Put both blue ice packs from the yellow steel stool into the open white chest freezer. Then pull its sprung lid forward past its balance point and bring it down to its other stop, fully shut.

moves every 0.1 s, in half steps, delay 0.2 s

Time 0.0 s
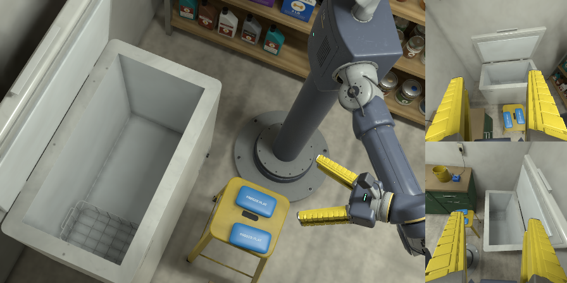C569 R518773483460558429412499548110e525801583 L567761321415542533536502593110e654813307

hold
L496506501499502498500
L493514504499504496500
L484528509496510495500
L473542515495516491500
L462562520491520486500
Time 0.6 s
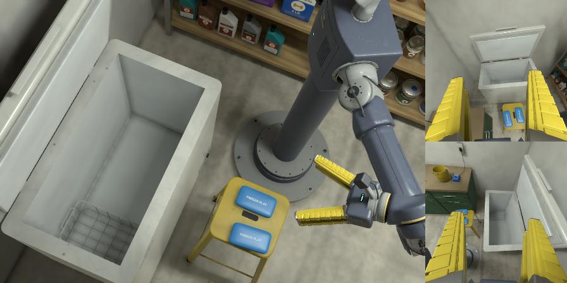C569 R518773483460558429412499548110e525801583 L566762322417544534538502592110e654813307

L453576525490526482500
L450586528490530482500
L450592528492530482500
L454596527492530482500
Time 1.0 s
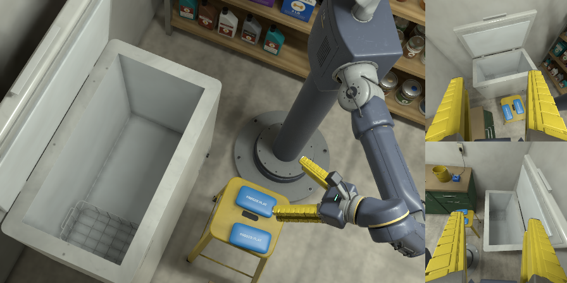C569 R518773483460558429412499548110e525801583 L557776326428554544553502585110e651814306

L458600526495528483500
L462604525498528486500
L464606524500528487500
L470608524502526487500
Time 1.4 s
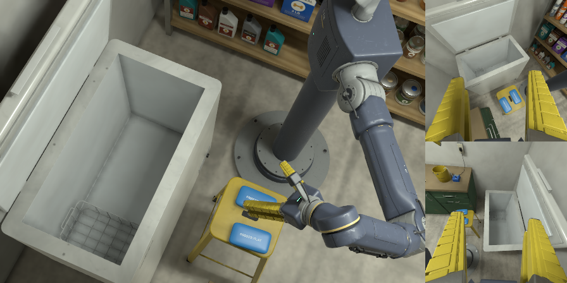C569 R518773483460558429412499548110e525801583 L547797332446564554570498571110e647813306

L474608523503524489500
L479610521503522491500
L483612520506520492500
L487612519506518494500
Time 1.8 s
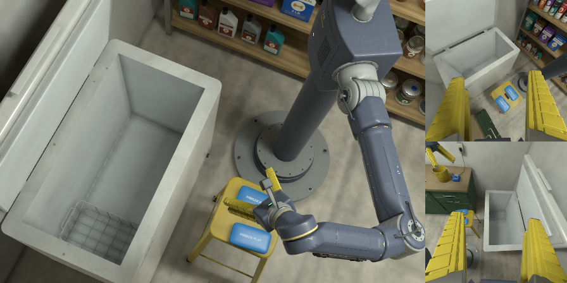C569 R518773483460558429412499548110e525801583 L541819337463567564582491557110e641816305

L493612517506514494500
L497612516505512494500
L501610516505510496500e491572497
L507610517507508496500e494594500
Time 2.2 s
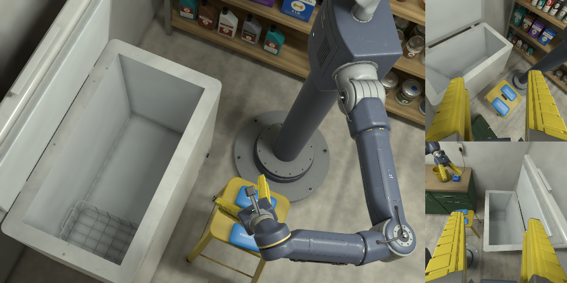C569 R518773483460558429412499548110e525801583 L539843341475565571587484546110e638823304

L511612515508506498500
L515612514506504498500
L516608516504502499500
L522608516504500499500
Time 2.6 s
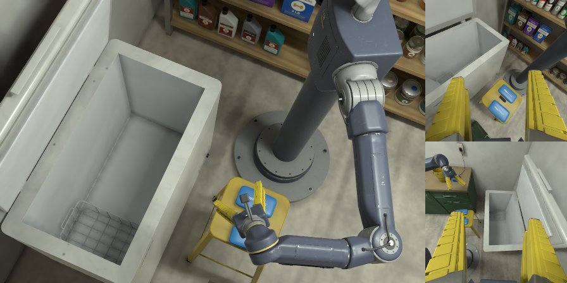C569 R518773483460558429412499548110e525801583 L540867344480562576590480540110e637841304

L526608517504500499500
L528606516504498499500
L530604516503496501500
L536606516501492502500
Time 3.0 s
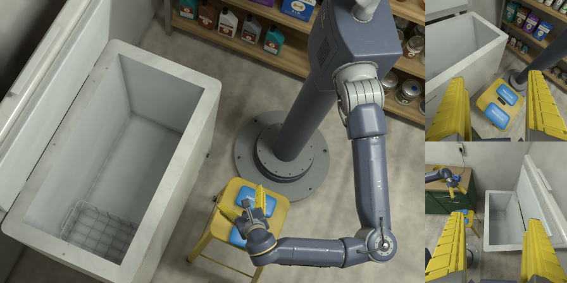C569 R518773483460558429412499548110e525801583 L545889348481560578590478539110e641860307

L539604517501490502500
L541602518498490501500
L543602518499488503500
L548602520497484503500
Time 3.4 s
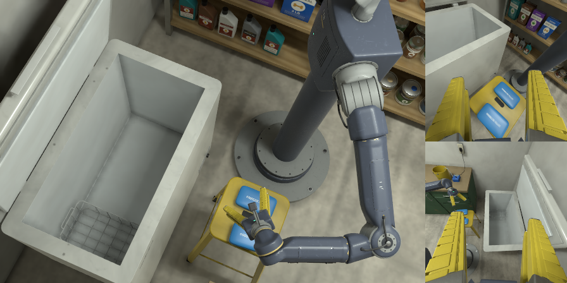C569 R518773483460558429412499548110e525801583 L552911351476558578587479543110e651874313

L552602519495482504500
L552596519493478504500e584558566
L554594519494476506500e587560577
L555588521494474506500
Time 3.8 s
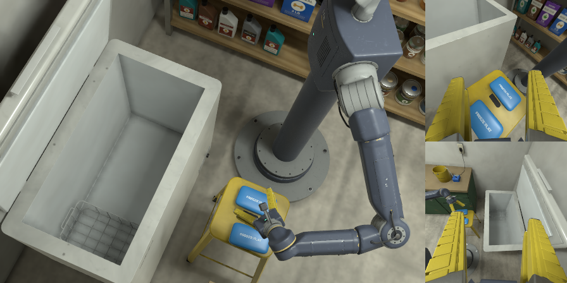C569 R518773483460558429412499548110e525801583 L563933355466559573582482554110e666886323

L552582519492470507500
L549572516490468507500
L547562515488468510500e584544614
L540550513490470509500e570544616
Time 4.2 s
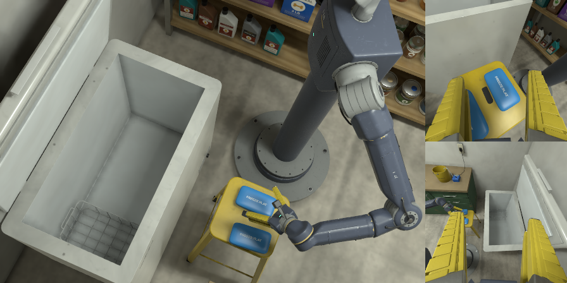C569 R518774483460558429412499548110e525801583 L574951359449561561571489570110e684897341

L533538511492474509500e553534603
L525528505494480506500
L516518503495486504500
L508510504
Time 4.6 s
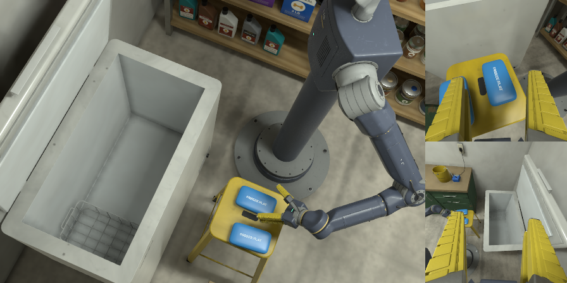C569 R518773483460558429412499548110e525801583 L582960362434560545556498583110e698906363

hold
hold
hold
L492518507500496500500
L483540512500490500500
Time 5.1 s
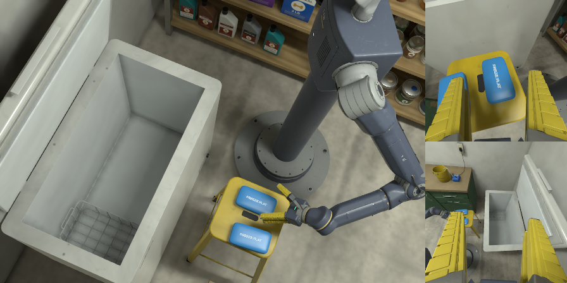C569 R518773483460558429412499548110e525801583 L583962362432560542552500586110e701907370

L476560518500488500500
L474570519500490500500
L478568515500492500500e472540536
L484556509e475530527
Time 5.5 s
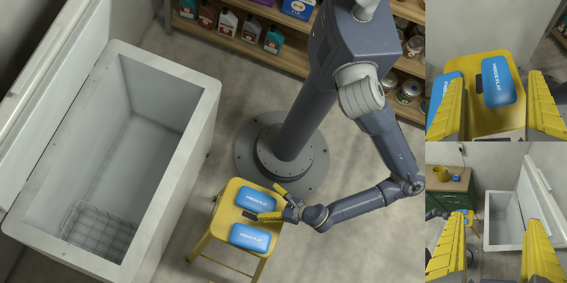C569 R518773483460558429412499548110e525801583 L580969365430560538547500588110e699912374

L491538505e481518514
L494522502e489510506
L498510501
hold
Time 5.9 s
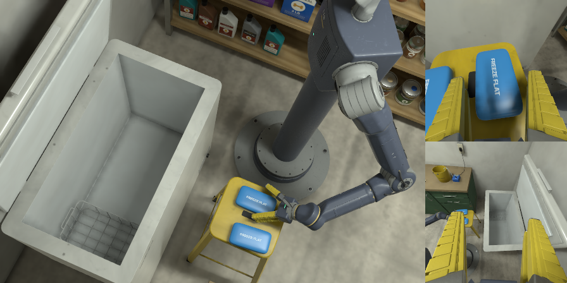C569 R518773483460558429412499548110e525801583 L576981367428560536544500590110e693919380

hold
L500500500500500500460
L500500500500500500460
L500500500500500500460
hold
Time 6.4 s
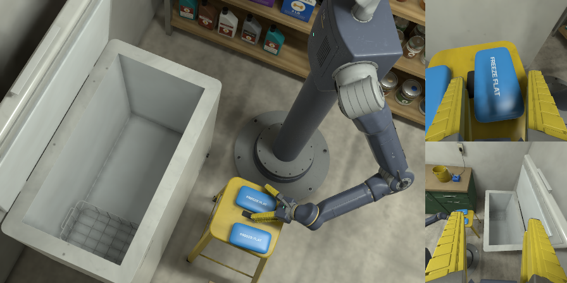C569 R518773483460558429412499548110e525801583 L576982367428560536544500590110e693919380

L500500500500500500460
L500500500500500500460
L500500500500500500490
L500500500500500500490
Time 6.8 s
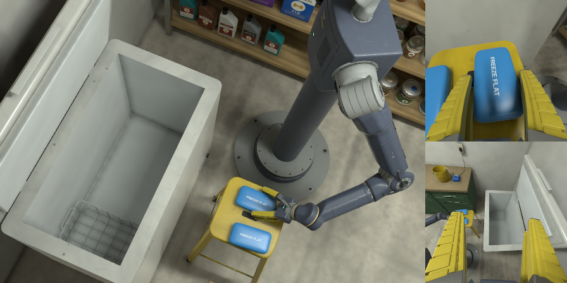C569 R518773483460558429412499548110e525801583 L576983367428560536544500590086e693919380

L500500500500500500490
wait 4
L500486500
L500468500
L498440501500502500500
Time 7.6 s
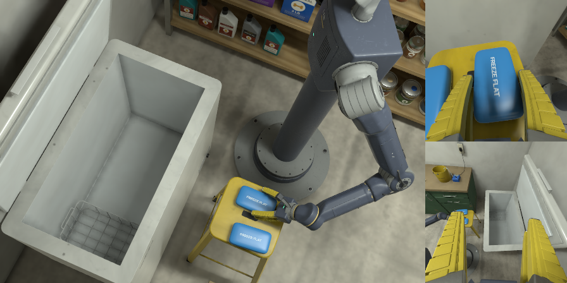C569 R518773483460558429412499548110e525801583 L576983367428560536544500590085e693919380

L497420503500504500500
L492408509500508500500e513474467
L490406514501512502500e505476463
L489422512501512502500
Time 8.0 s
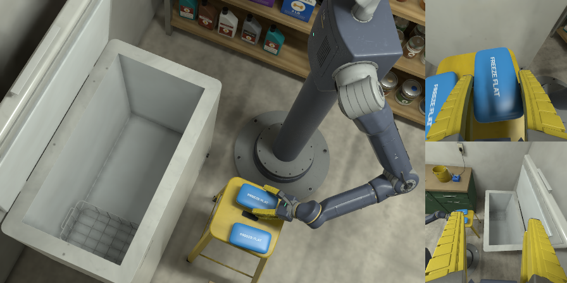C569 R518773483460558429412499548110e525801583 L576972367429561536545500589085e696915376

L492446509501510502500
L495472506
hold
L500498500
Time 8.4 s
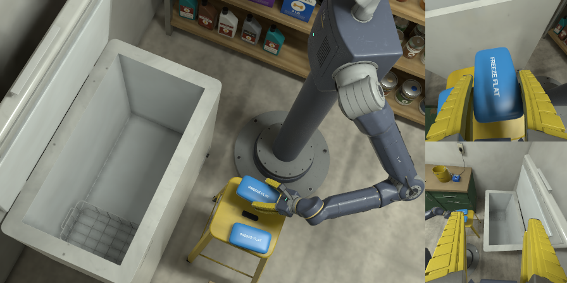C569 R518773483460558429412499548110e525801583 L574956370432561541552500586085e696911369

hold
L498496501
L493492504
L485488511500502500500
L471478520500506500500
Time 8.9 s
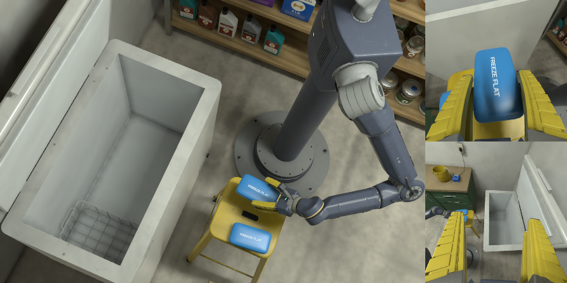C569 R518773483460558429412499548110e525801583 L573955370432560542552500585085e696911368

L456466528500508500500
L441454539500510500500
L429446547499510498500e425524463
L422442552499512498500
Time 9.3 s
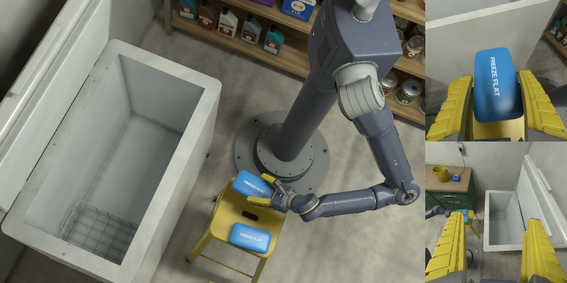C569 R518773483460558429412499548110e525801583 L568951374434561544555500583085e691912365

L420440552500512500500
L420440552498512501500
L421438554498512501500
L421438554499512498500e375514468
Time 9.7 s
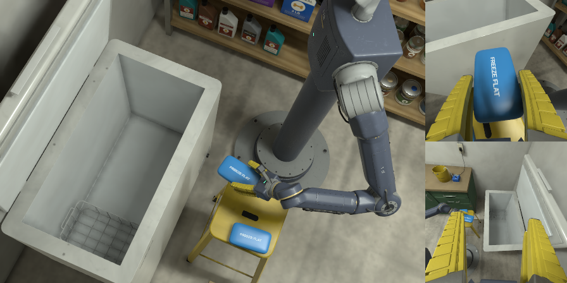C569 R518773483460558429412499548110e525801583 L552940384438562548562500579085e673917355

L421438554499512498500e368512474
L419440555500512500500e364504480
L421440554500512500500e364498486
L421446556497512499500e362492495
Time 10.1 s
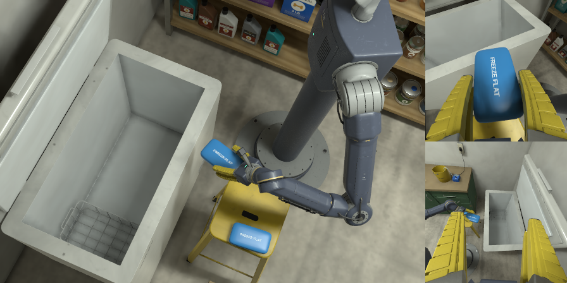C569 R518773483460558429412499548110e525801583 L535927395444564552568500573085e647920348

L420454561495512497500e360486502
L422468564492514494500e359482511
L423480570489514491500e358476522
L425492576484512490500e359472532
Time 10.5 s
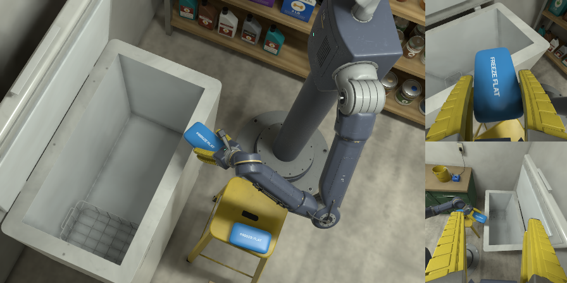C569 R518773483460558429412499548110e525801583 L518917407450567555574501567085e618918345

L426500580482512489500e363464539
L427504582481514487500e361442531
L428506583481514487500e361420525
L428510579479512488500e369412529
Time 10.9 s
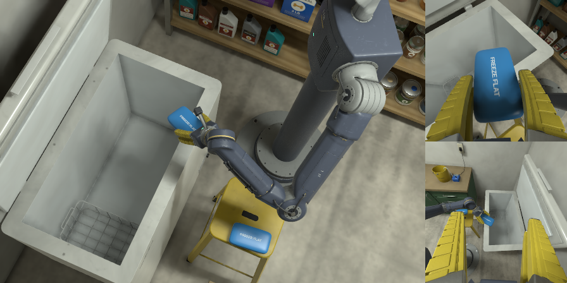C569 R518773483460558429412499548110e525801583 L502915422461576552580501560085e588912351

L433516573479510488500e383418543
L442530562481506487500e405436553
L455548550484502488500e428454552
L469570535484498488500e454474546
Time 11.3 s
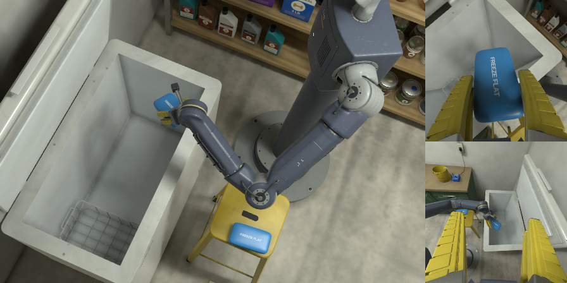C569 R518773483460558429412499548110e525801583 L486918439474587542586501552085e560895358

L481586521484494488500e468488539
L491602511486492490500e482502535
L495608506486490490500e487506533
L498614501486488490500e489512539
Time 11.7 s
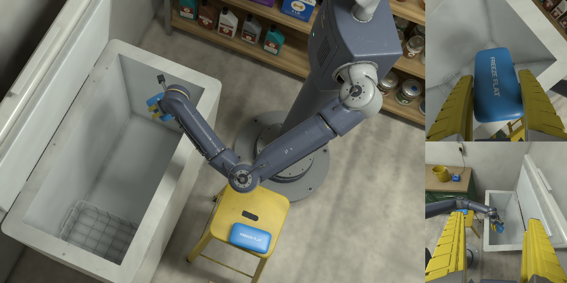C569 R517774483460558429412499548110e525801583 L479932447482594530585499552085e549888368

L499614503484488490500e487512546
L500614500484488490500e486514555
L501612502484488490500
L501612502486488490500e491524572
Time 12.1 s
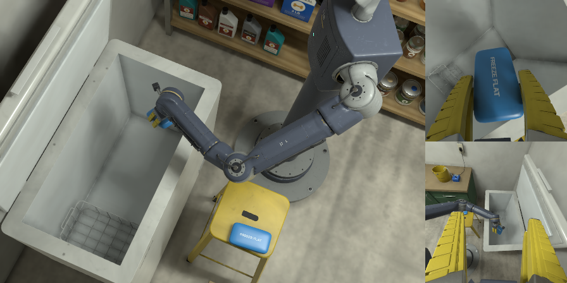C569 R518773483460558429412499548110e525801583 L477955447488598519581499559085e545890376

L499612504487488492500e492522580
L497606503489490493500
L499602503492494494500
L499592503495496497500
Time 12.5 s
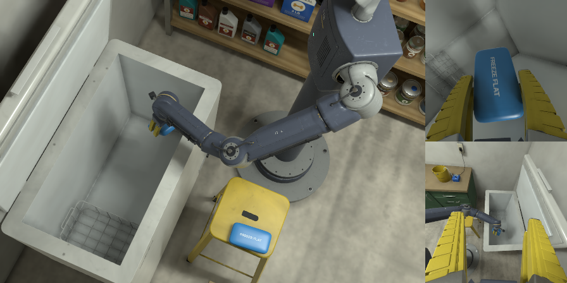C569 R518773483460558429412499548110e525801583 L477979448495600507575499566085e543894391

L501582504
L501564502499498503500
L503548501
L501530504
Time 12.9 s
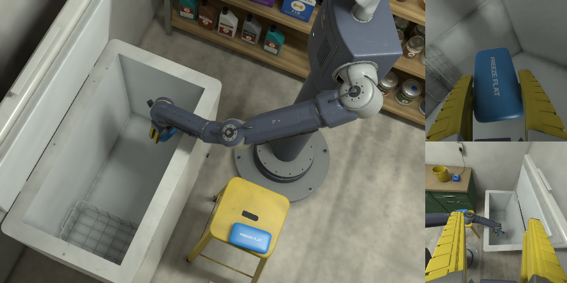C569 R518774483460558429412499548110e525801583 L476998448498600503573499568085e544899410

L503520503499500498522
L503512501
hold
hold
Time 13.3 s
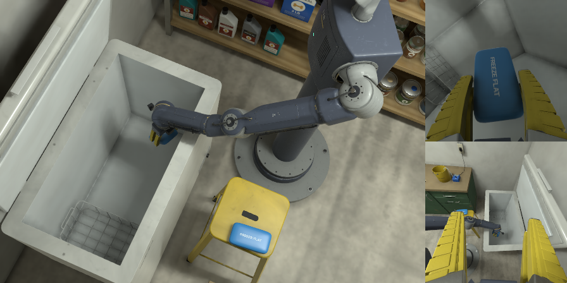C569 R518773483460558429412499548110e525801583 L476999448498600502573500569085e545901421

hold
hold
hold
L502500499
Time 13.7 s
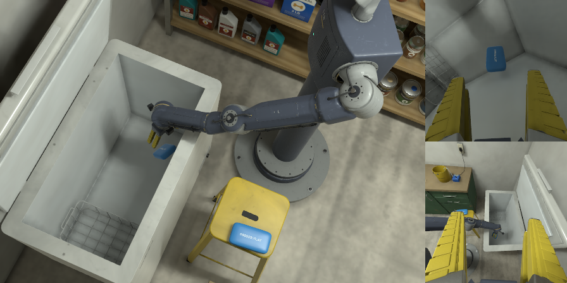C569 R518773483460558429412499548110e525801583 L476999448498600502573500569110e545900423

hold
hold
hold
hold
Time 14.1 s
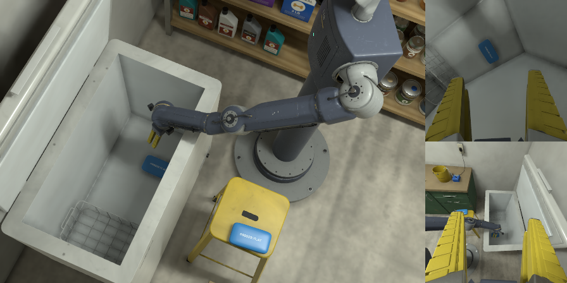C569 R518773483460558429412499548110e525801583 L476999448498600502573500569110e545900422

L500490500
L500478500
L499458498
L500438500
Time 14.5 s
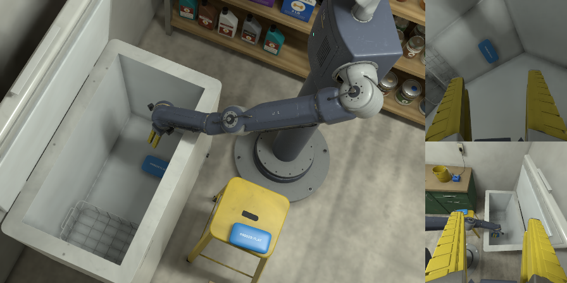C569 R518773483460558429412499548110e525801583 L476999448499600502573500569110e545901421

L501416496503502501500
L505400494503504503500
L508392491505506503500e491464404
L508388491507508502500
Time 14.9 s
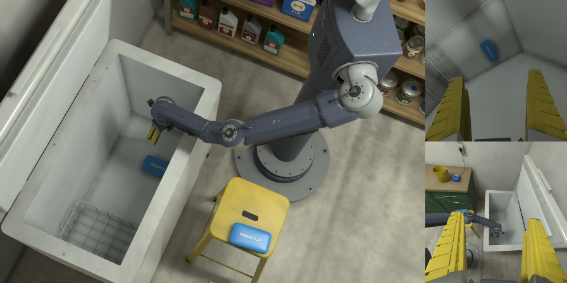C569 R518773483460558429412499548110e525801583 L476994448497600502573500568110e543898404

L507386487509510503500
L508386487512512505500
L510386486513512507500
L512390486513512507500
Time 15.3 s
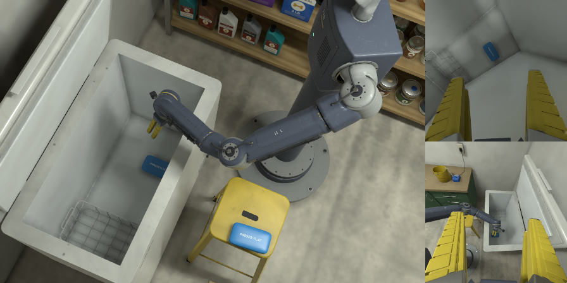C569 R518773483460558429412499548110e525801583 L478971446494600506577501564110e542889384

L518402478513510508500
L525418467516506510500
L537442451519500513500e558504404
L545464438522496516500
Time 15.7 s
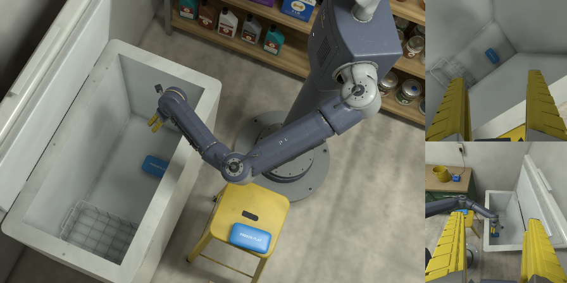C569 R518774483460558429412499548110e525801583 L481948442488598516582501558110e544880368

L556486424525492519500
L562498416527488521500
L566506410528488523500
L568508409528488523500
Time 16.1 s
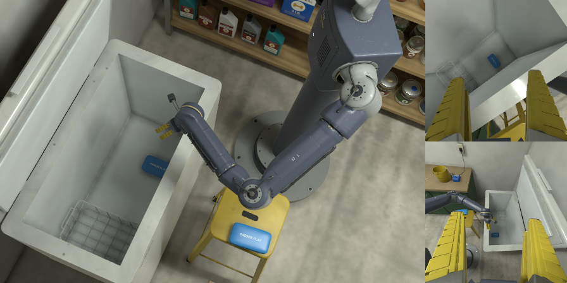C569 R518773483460558429412499548110e525801583 L490940430476593529580503560110e560882347

L568508409529486525500
L568508409529486525500
L567508408529486525500
L566508408526486523500
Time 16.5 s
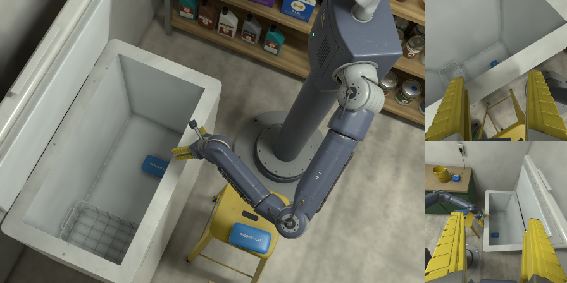C569 R518773483460558429412499548110e525801583 L505941412458580542574503568110e591887327

L567510408523486520500
L568512409520488517500
L570516409514488512500
L571520411509488508500
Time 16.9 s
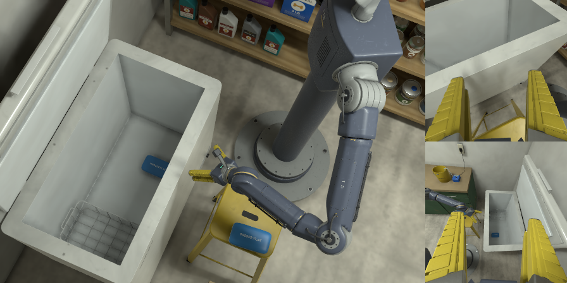C569 R518773483460558429412499548110e525801583 L519943394442564550566501575110e620880315

L571524413503490503500
L571526413501490502500
L571526413500490500500
L574526414499490498500
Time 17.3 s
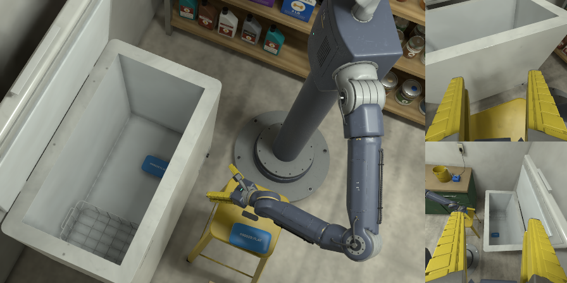C569 R518773483460558429412499548110e525801583 L534946375434557549560500580110e635866309

L574526414499490498500
L574528414499490496500
L571528413497490499500
L572526415497492499500
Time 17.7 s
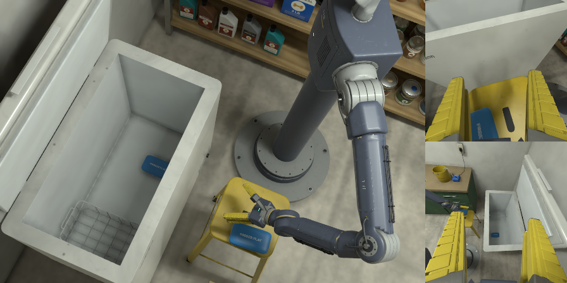C569 R518773483460558429412499548110e525801583 L550952358431558544554500584110e641852306

L572526417497492499500
L567526420499490496500
L558522430499490498500
L547518443499494498500
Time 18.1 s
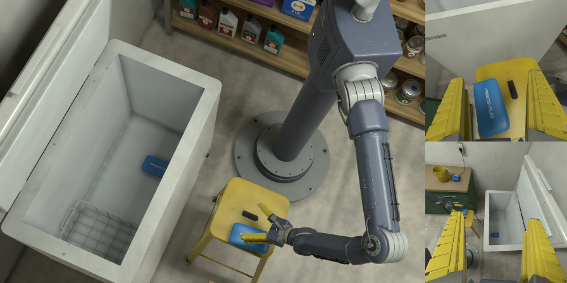C569 R518773483460558429412499548110e525801583 L565957340429559539549500587110e642844304

L534512460497496499500
L521508474
L509504489500498500500
hold
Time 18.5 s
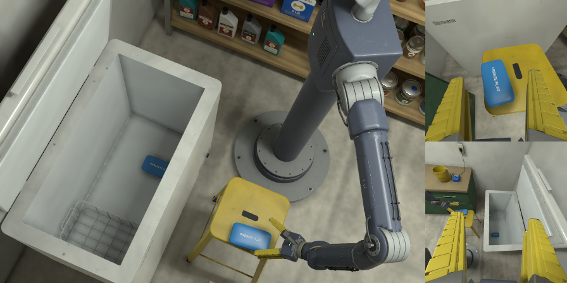C569 R518773483460558429412499548110e525801583 L576961328428560535544500590110e643842304

hold
hold
L491518505500496500500
L482540510500490500500
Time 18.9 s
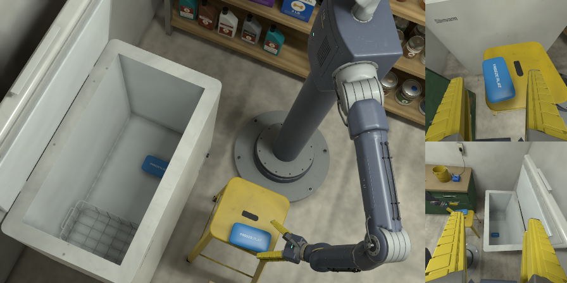C569 R518773483460558429412499548110e525801583 L577961326428560535544500590110e643843304

L474560517500488500500
L470570518500488500500e521584519
L475570514
L484560509
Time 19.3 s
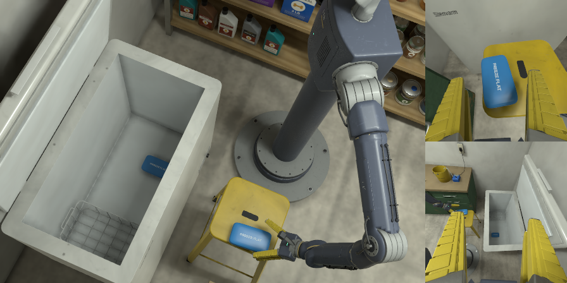C569 R518773483460558429412499548110e525801583 L573970329426560531538500593110e645851306

L489540504
L494524502
L497510499497498499500
hold
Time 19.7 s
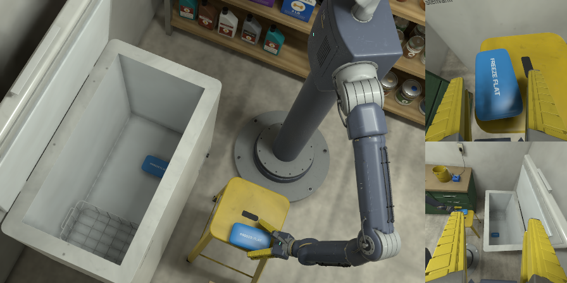C569 R518774483460558429412499548110e525801583 L569981330425560529536500593110e647866309

hold
L500500500500500500460
L500500500500500500460
L500500500500500500460
hold
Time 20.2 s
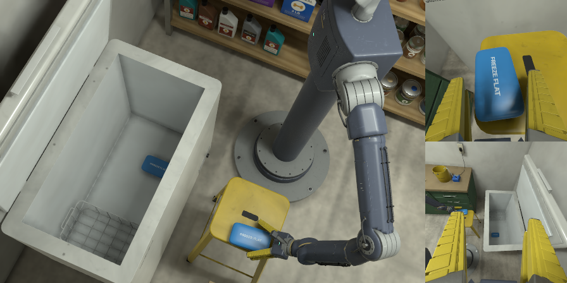C569 R518773483460558429412499548110e525801583 L569982330425560528535500594110e647867310

hold
L500500500500500500460
L500500500500500500460
L500500500500500500490
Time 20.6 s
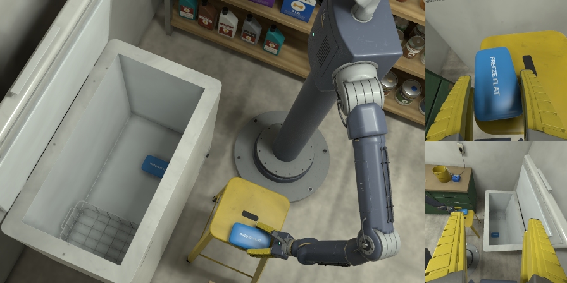C569 R518773483460558429412499548110e525801583 L569982330425561528535500594087e647867310

L500500500500500500490
L500498500500500500490
hold
hold
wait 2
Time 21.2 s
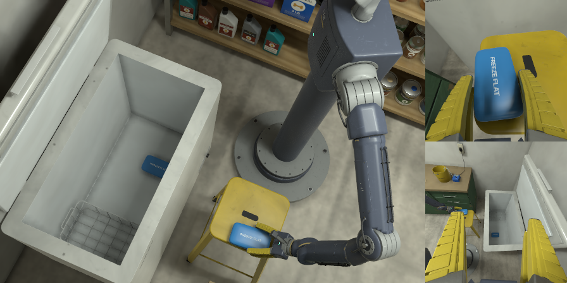C569 R518773483460558429412499548110e525801583 L569982330426561528535500594085e647867310

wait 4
L500484500
L500466500
L498440501501502502500
L497420503501504502500
L495408510500508500500
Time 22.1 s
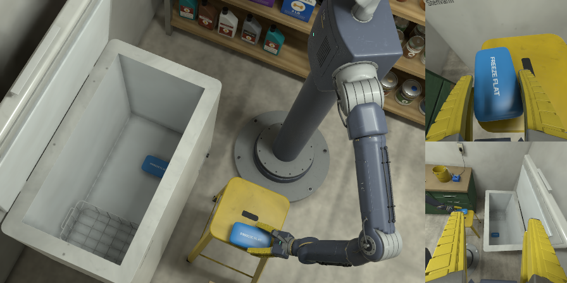C569 R518773483460558429412499548110e525801583 L569978330426561528535500594085e647864309

L492406515500512500500
L492422515503512501500
L493446511503510501500
L496472508
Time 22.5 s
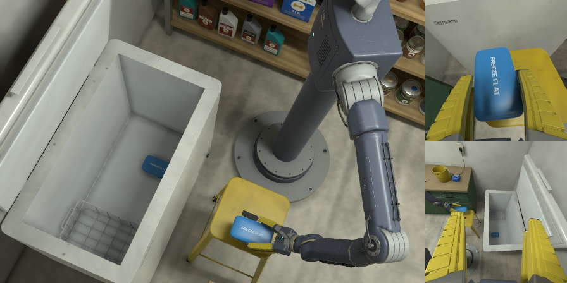C569 R518774483460558429412499548110e525801583 L568959332428561532541501591085e643846305

hold
hold
hold
hold
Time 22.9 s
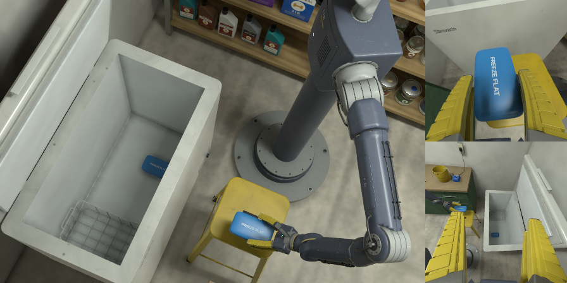C569 R518773483460558429412499548110e525801583 L567954334428561535544500590085e641839304

hold
L502500499
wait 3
L494496506501502502500
L486490515500504500500
L474484529499504498500
L463476543497506499500
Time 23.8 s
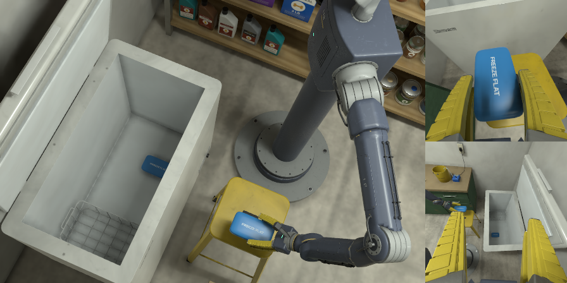C569 R518773483460558429412499548110e525801583 L567955334428560535544500590085e641839304

L452468559497510499500
L444464568497512499500
L446466563499512498500
L454470554499510498500
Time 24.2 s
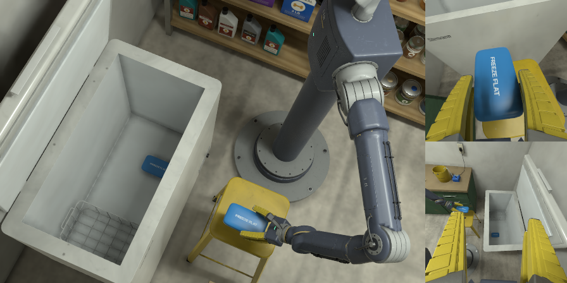C569 R518773483460558429412499548110e525801583 L560950342431562537548501588085e641839304

L461472548500508500500
L467478542500506500500
L477484528500504500500
L483488520500504500500e487504500
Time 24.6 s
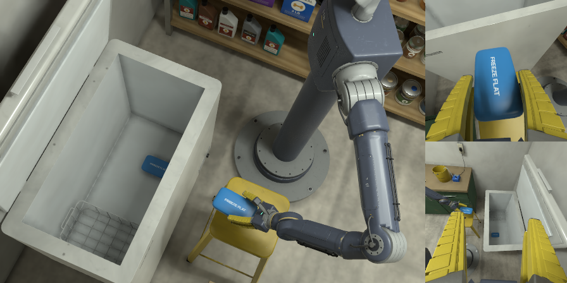C569 R518773483460558429412499548110e525801583 L549944354435564542554501584085e640843304

L485490517500504500500e483500499
L483488518500504500500e481498500
L485490517500504500500e481498500
L485490517500504500500e483500499
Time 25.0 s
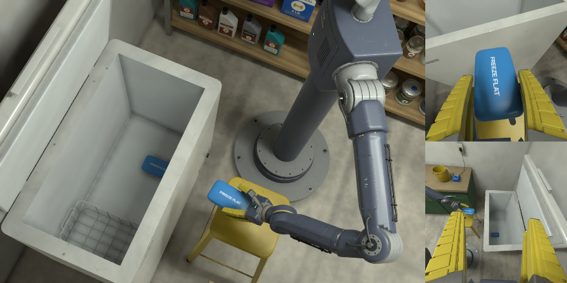C569 R518773483460558429412499548110e525801583 L545942359437564543557501582085e638845304

L485488517e485502500
L481484525500504500500e484506501
L464476545497508499500
L442464569497512497500
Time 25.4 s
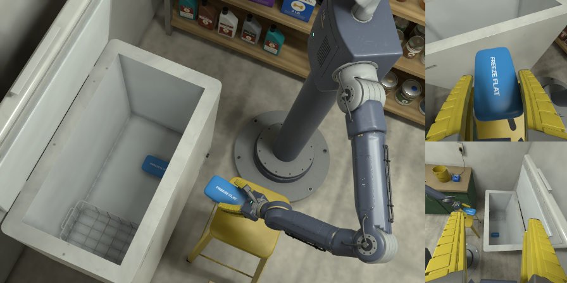C569 R518774483460558429412499548110e525801583 L541940363438565544559501581085e635846304

L433458582497514497500
L431456580499514498500
L432458578499514498500
L433458580497514499500e416536520
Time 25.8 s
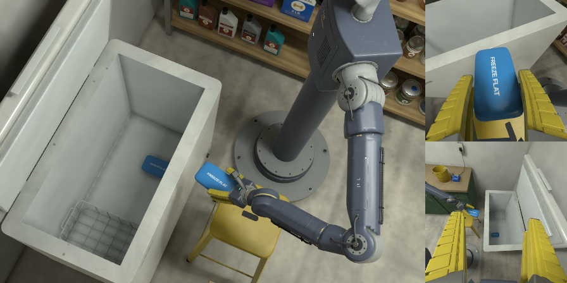C569 R518774483460558429412499548110e525801583 L531934375443568547565501576085e627852305

L433458580497512499500
L433460580497512497500
L435464581497512497500
L440470584497510497500
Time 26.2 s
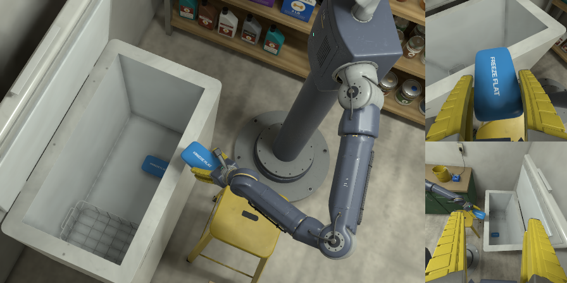C569 R518773483460558429412499548110e525801583 L516925392450569551572501569085e610860309

L448482590494506495500
L454492594492504494500e396520556
L460502599491502492500
L463508602491500492500
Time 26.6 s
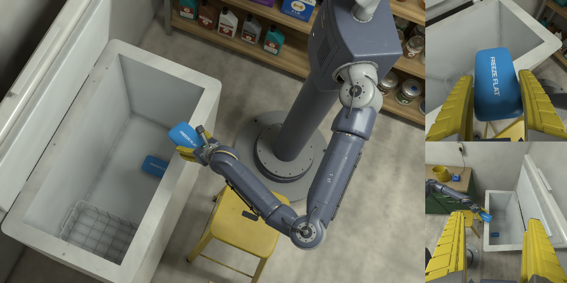C569 R518773483460558429412499548110e525801583 L503920409456573552577500564085e590866318

L467514603489498491500e395508581
L470516604489498491500e395500587
L467514603489498491500
L470520599489498491500
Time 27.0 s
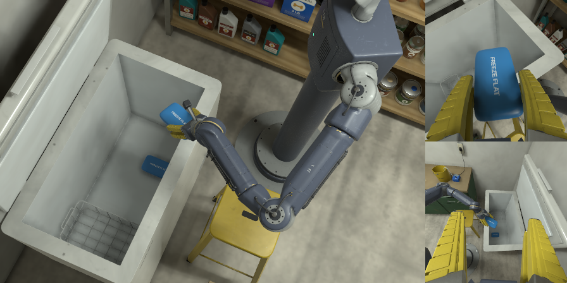C569 R518773483460558429412499548110e525801583 L495922430462579547577500564085e568870332

L472528591487496492500
L475540579486496490500
L479556561486496490500
L484572543486496488500
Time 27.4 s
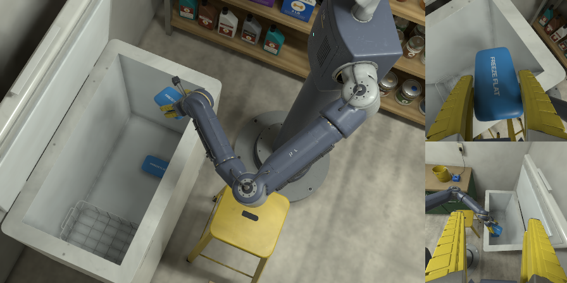C569 R517774483460558429412499548110e525801583 L488927451467586539576500565085e549871352

L489590524486494488500
L490600516485494486500
L495608510485494486500
L494608508485492486500
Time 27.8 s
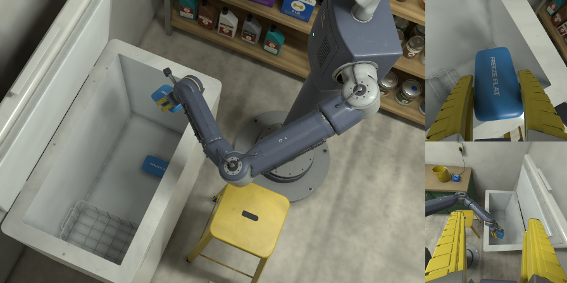C569 R518773483460558429412499548110e525801583 L484942461474592529574500568085e540875369

L495610506483492486500
L494608506483494486500
L494608506485494486500
L494606506488494489500
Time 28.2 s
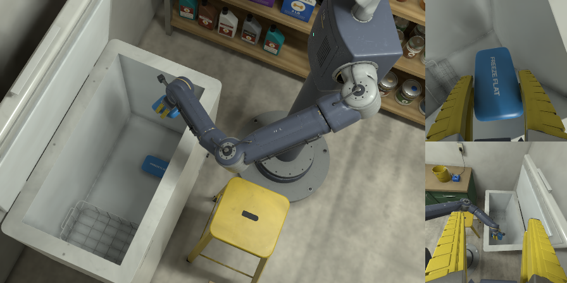C569 R518773483460558429412499548110e525801583 L483965463484597517570499571085e538883385

L494604506489496493500
L493598504492496494500
L493588504495498497500
L492576502
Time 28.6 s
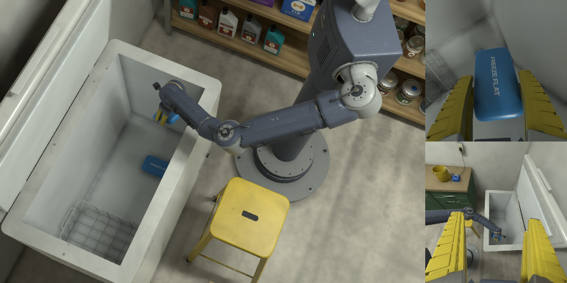C569 R518773483460558429412499548110e525801583 L481988465493599507567499574085e540892404

L496558499
L497542499
L497526499
L500518500498500501522
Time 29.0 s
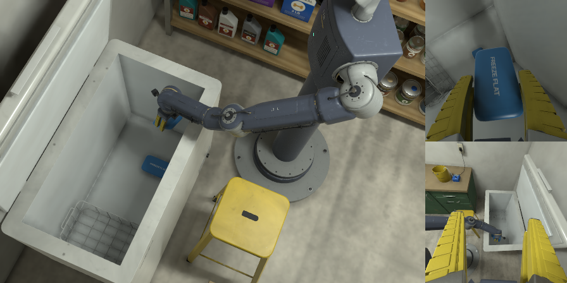C569 R518773483460558429412499548110e525801583 L480999465495600505567499574085e544899422

hold
hold
L500498500500500500500
hold
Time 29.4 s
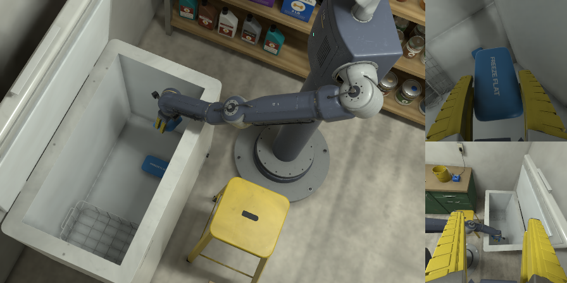C569 R518773483460558429412499548110e525801583 L480999465495600504567500574085e546901430

hold
hold
hold
hold
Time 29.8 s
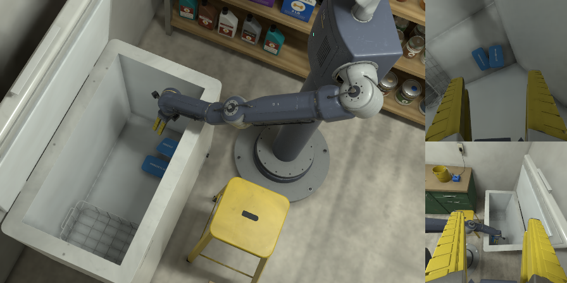C569 R518773483460558429412499548110e525801583 L480999465495600504567500574110e546900430

hold
L500488500
L500472500
L499448496
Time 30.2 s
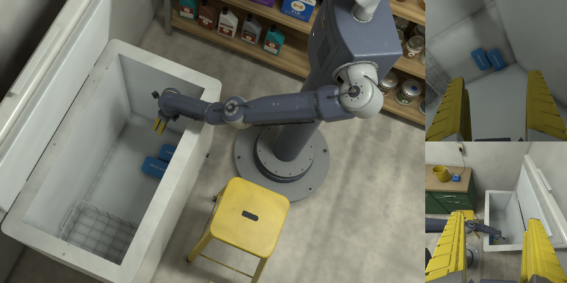C569 R518773483460558429412499548110e525801583 L480999465495600504567500574110e546900430

L501424496
L505406494503498501500
L503392497505494503500
L502388499506488506500e477452415
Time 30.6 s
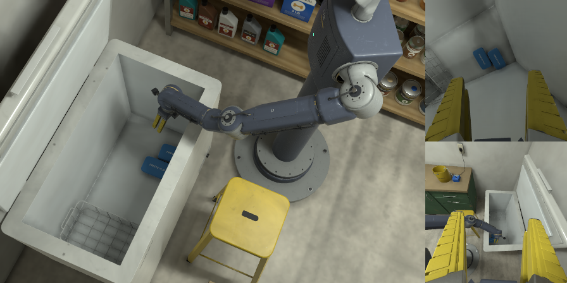C569 R518773483460558429412499548110e525801583 L480998465494600504567501574110e542896415

L498386501507482510500e484456423
L496386501510478512500
L494386502511474515500
L495386504512474517500
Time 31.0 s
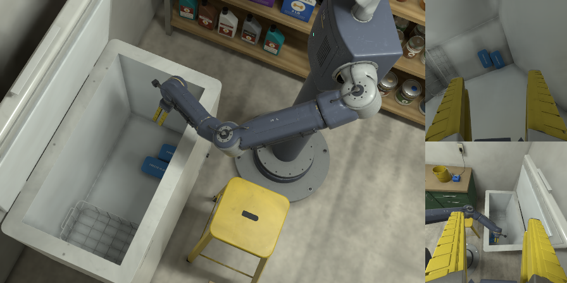C569 R518773483460558429412499548110e525801583 L481976465487599507561502580110e537887396

L493386504514474517500
L487384500513474515500
L482388495513472515500
L472390492516470512500
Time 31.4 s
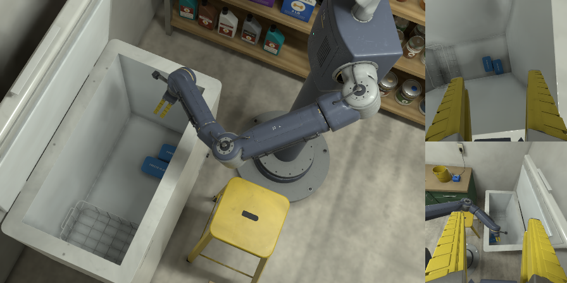C569 R518773483460558429412499548110e525801583 L480952465473596512545502589110e536878384

L464394486518470509500e492454469
L457396482519470509500e490444469
L454396479519470509500
L453398477521470508500
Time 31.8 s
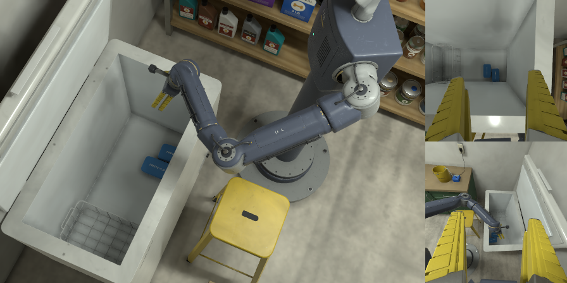C569 R518773483460558429412499548110e525801583 L475929463462591515525495597110e535869377

L453398477521470508500
L452396480521470508500
L452398480519468509500
L451398478519468509500
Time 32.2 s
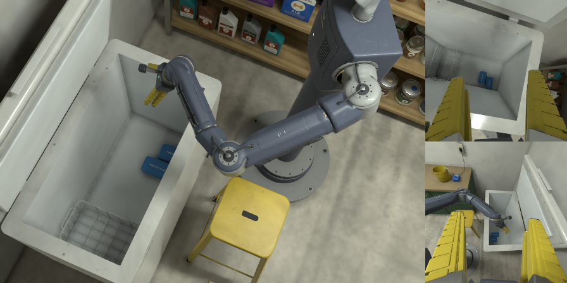C569 R518773483460558429412499548110e525801583 L465907458453586519504481598110e534860371

L453398477519470509500e493442490
L452396475521470508500e493438490
L453396477521470508500
L454398479521468508500e492446502
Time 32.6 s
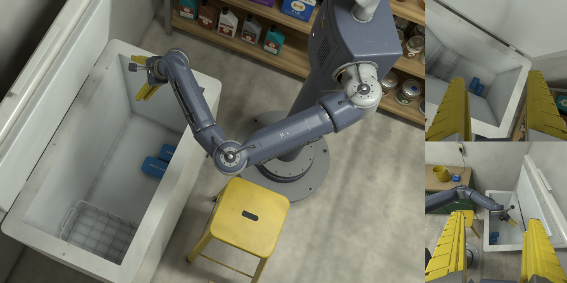C569 R518773483460558429412499548110e525801583 L455886454444580519484466593110e533851369

L453398477519468509500e492436502
L453396477519470509500e494436506
L453398477519470509500e494432508
L453396477519470509500e495436512
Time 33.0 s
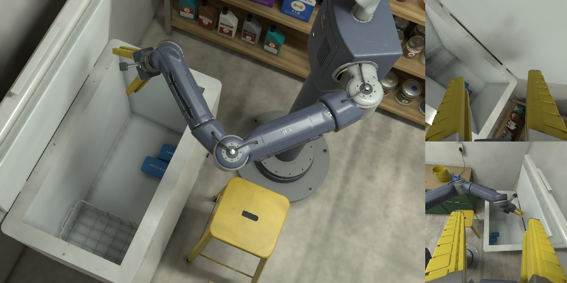C569 R518773483460558429412499548110e525801583 L445864449435574517466451581110e531839369

L453396477519470509500e497434516
L453398477521468508500e498432520
L453396477519468509500e498434526
L449404485519470509500e495434537
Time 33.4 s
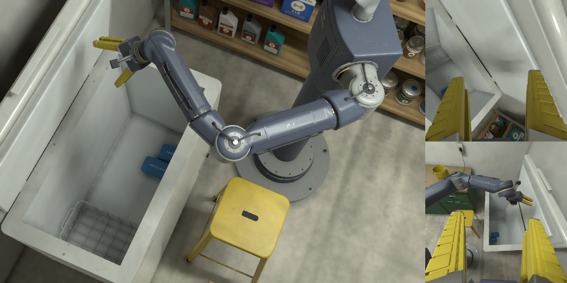C569 R518773483460558429412499548110e525801583 L435842444428568512453439564110e530825372

L441412493519470509500e493438552
L431428507519470509500e490442574
L422444518518472509500e484458595
L417468522513478508500
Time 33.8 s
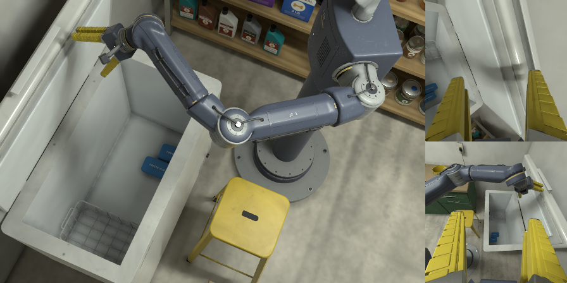C569 R518773483460558429412499548110e525801583 L424822440422562505445428542110e529811380

L418494519508484506500
L428520510506490505500
L437534505
L448536500
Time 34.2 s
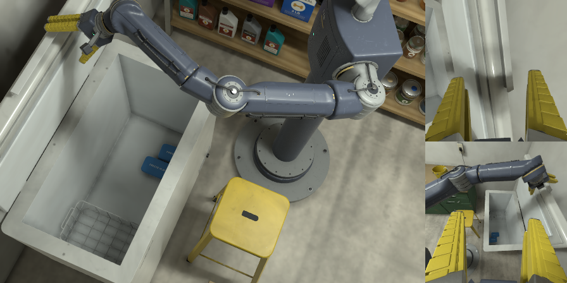C569 R518773483460558429412499548110e525801583 L407814443419559499443422525110e525806402

L461530502
L473520502
L485516500
L494510500
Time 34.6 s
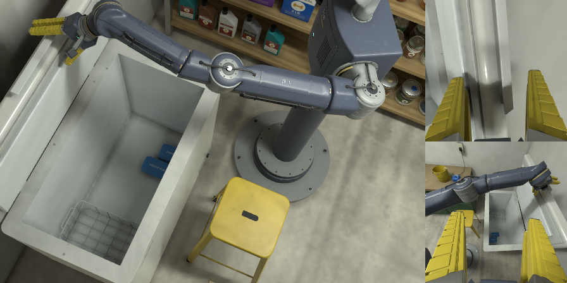C569 R518773483460558429412499548110e525801583 L397820444419558498443421523110e524808420

hold
hold
hold
hold
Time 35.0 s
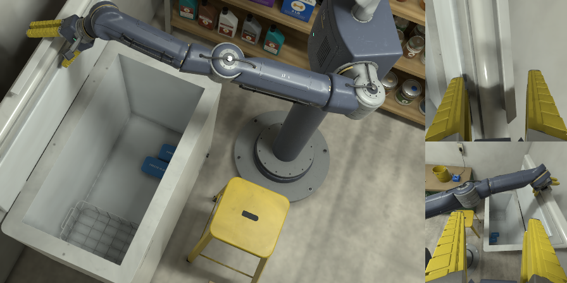C569 R518773483460558429412499548110e525801583 L395822443418558498443421523110e525808427

L504502499
L513508496
L519514488500502500497
L531518484504504499500
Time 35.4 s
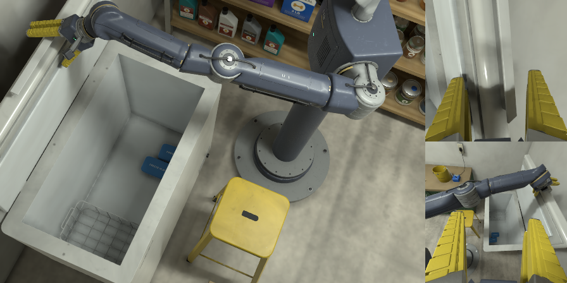C569 R518773483460558429412499548110e525801583 L395822444418558498443421523110e525809425

L545518482505506496500
L559524475505508496496
L574532468507512496500
L585542463509514495500
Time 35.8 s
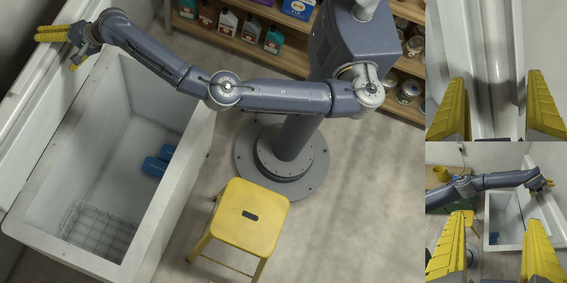C569 R518773484460558429412499548110e525801583 L401825441418558500444421523110e524813403

L585554463508512493500
L583562464508510491490
L581572464507512489500
L579584465504512486488
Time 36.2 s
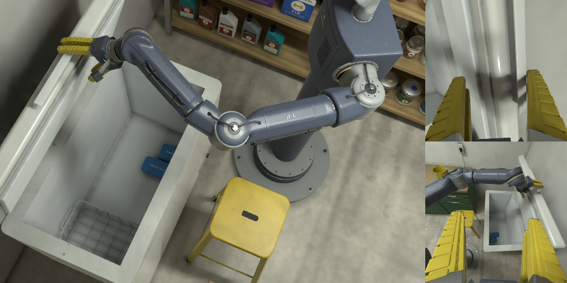C569 R518773483460558429412499548110e525801583 L418829435418557511447419523107e529820375

L575592466504512486500
L574600468506512486490e546552425
L572600469507512487500
L572600469506512486492
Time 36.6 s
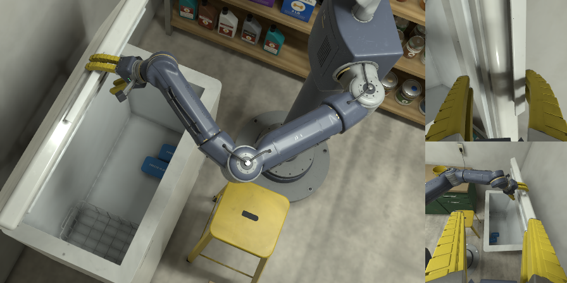C569 R518773483460558429412499548110e525801583 L436838427420556521448418523095e539830355

L568608470503512484500
L564618471503510482492
L561622475503510482500
R494502500 L555628476502512479493
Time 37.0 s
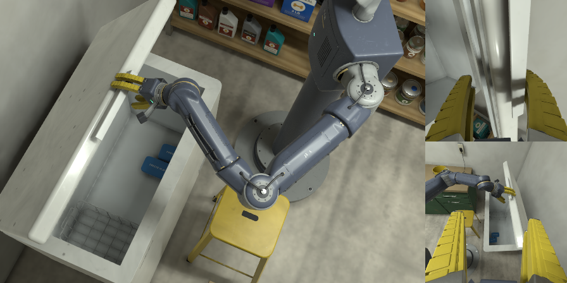C569 R518773483460558429412499548110e525801583 L453850420422554532450416521089e552841338

L550632480501512477500e549540468
L547636483502512474492
L545638484502512472500
L542642487497508471500
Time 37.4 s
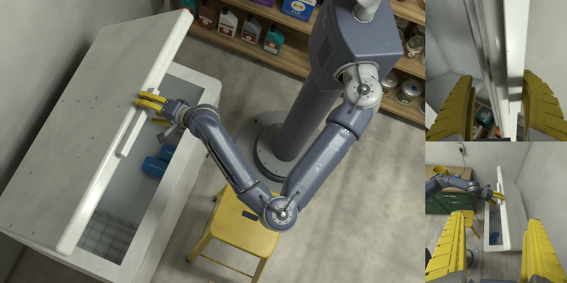C569 R519773483460558429412498548110e525801583 L469864414424550541454414521088e569852326

L536644489
L532644490494500473500e518528498
L527642492494500475505e515526502
L524630490e518532503
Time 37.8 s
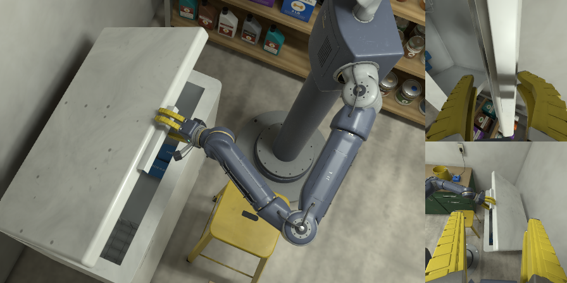C569 R519773483460558429412498548110e525801583 L483881408427549548455413520080e585861318

L533600485e539538496
R504498499 L543592478500500500500e546536492
R498500501 L540598481e544536494
L534594483500500500504e540536500
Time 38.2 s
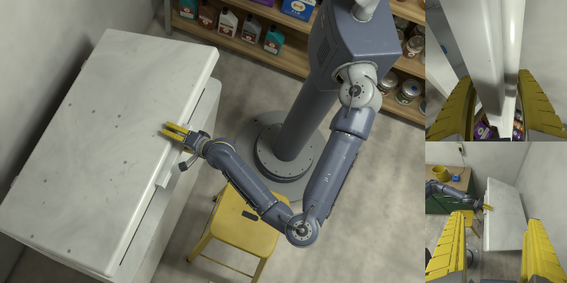C569 R518773484460558429412499548110e526801583 L489906406433557547446419522082e590867318

R502500499 L531588484e534538502
L525584486500498500507e529536506
L520578490
L514570491
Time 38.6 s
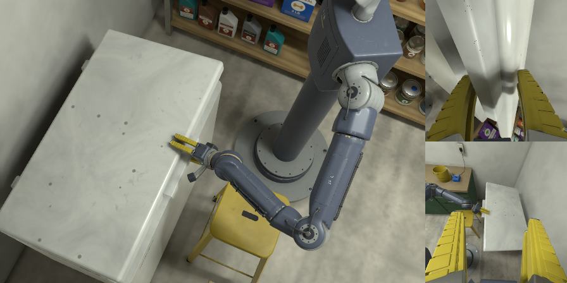C569 R518773483460558429412499548110e525801583 L497925403433557547446419522081e598875318

L513566494e521540514
L509558495500500500503e522544516
L507550496e520542517
L503544497e518538517
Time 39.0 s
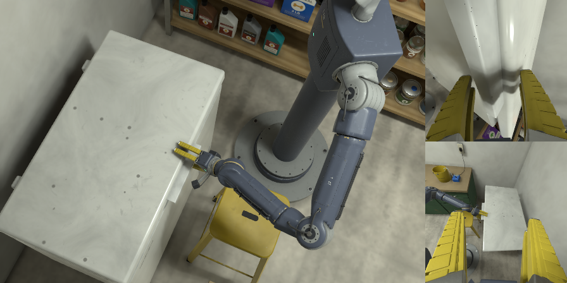C569 R517774483460558429412499548110e525801583 L500940402433557547446419522089e603883320

L501536497e516536518
L501528497e513528515
Le505516509
hold
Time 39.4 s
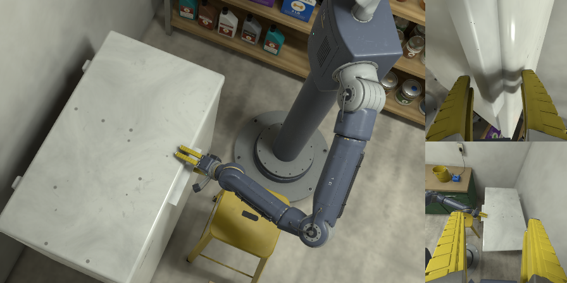C569 R518773483460558429412499548110e525801583 L501948401432556547448418522094e607890323

hold
L505510496500498492514
L510496493
L522472485
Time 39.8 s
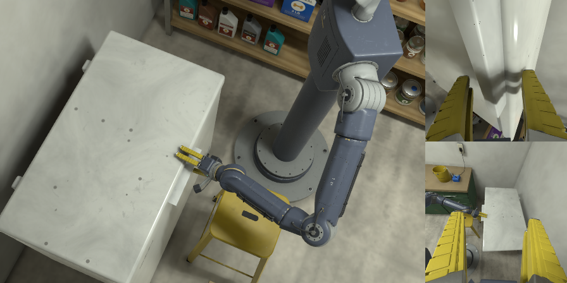C569 R518773484460558429412499548110e525801583 L501949401431554547450416522096e609893324

L532448475e520448462
L540428467
L545422463
L547418464
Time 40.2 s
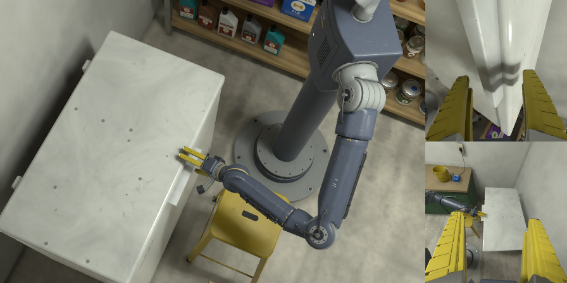C569 R518773483460558429412499548110e525801583 L505944398432557547447418522102e612887320

L541416470
L526414481e520424469
L513416489
L503432497
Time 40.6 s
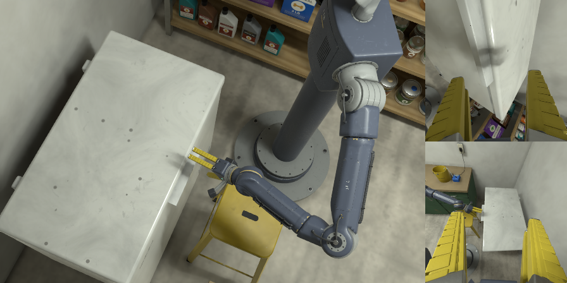C569 R518774483460558429412499548110e525801583 L514927391432557546446418522110e620872312

L502456499
L498478501
hold
hold
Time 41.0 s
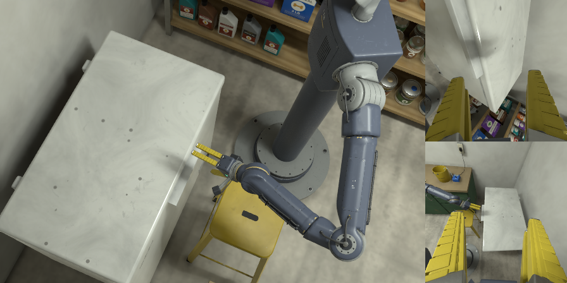C569 R518774483460558429412499548110e525801583 L516913390432557546446419522110e622862308

L500500500
hold
hold
hold
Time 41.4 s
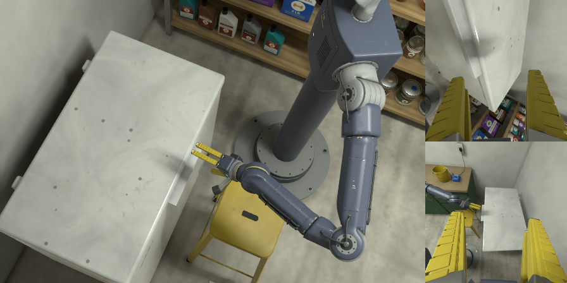C569 R518774483460558429412499548110e525801583 L516912390432557547446418522110e621862308

hold
hold
hold
hold
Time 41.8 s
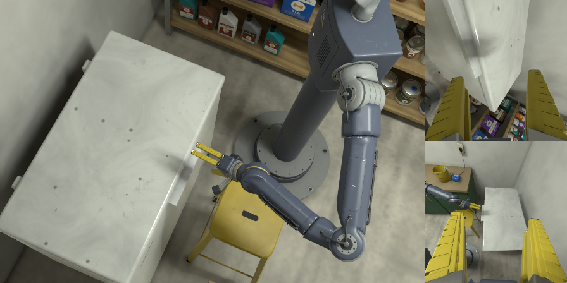C569 R518774483460558429412499548110e525801583 L516912390432557547446418522110e621862308

hold
hold
hold
hold
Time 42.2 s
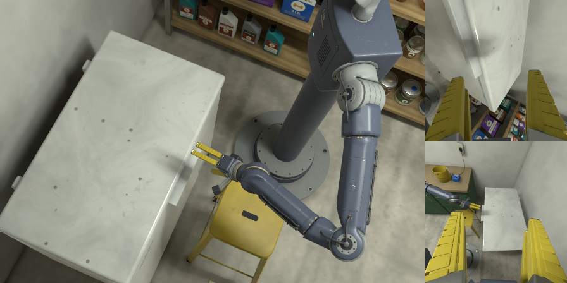C569 R518774483460558429412499548110e525801583 L516912390432557547446418522110e621862308

done
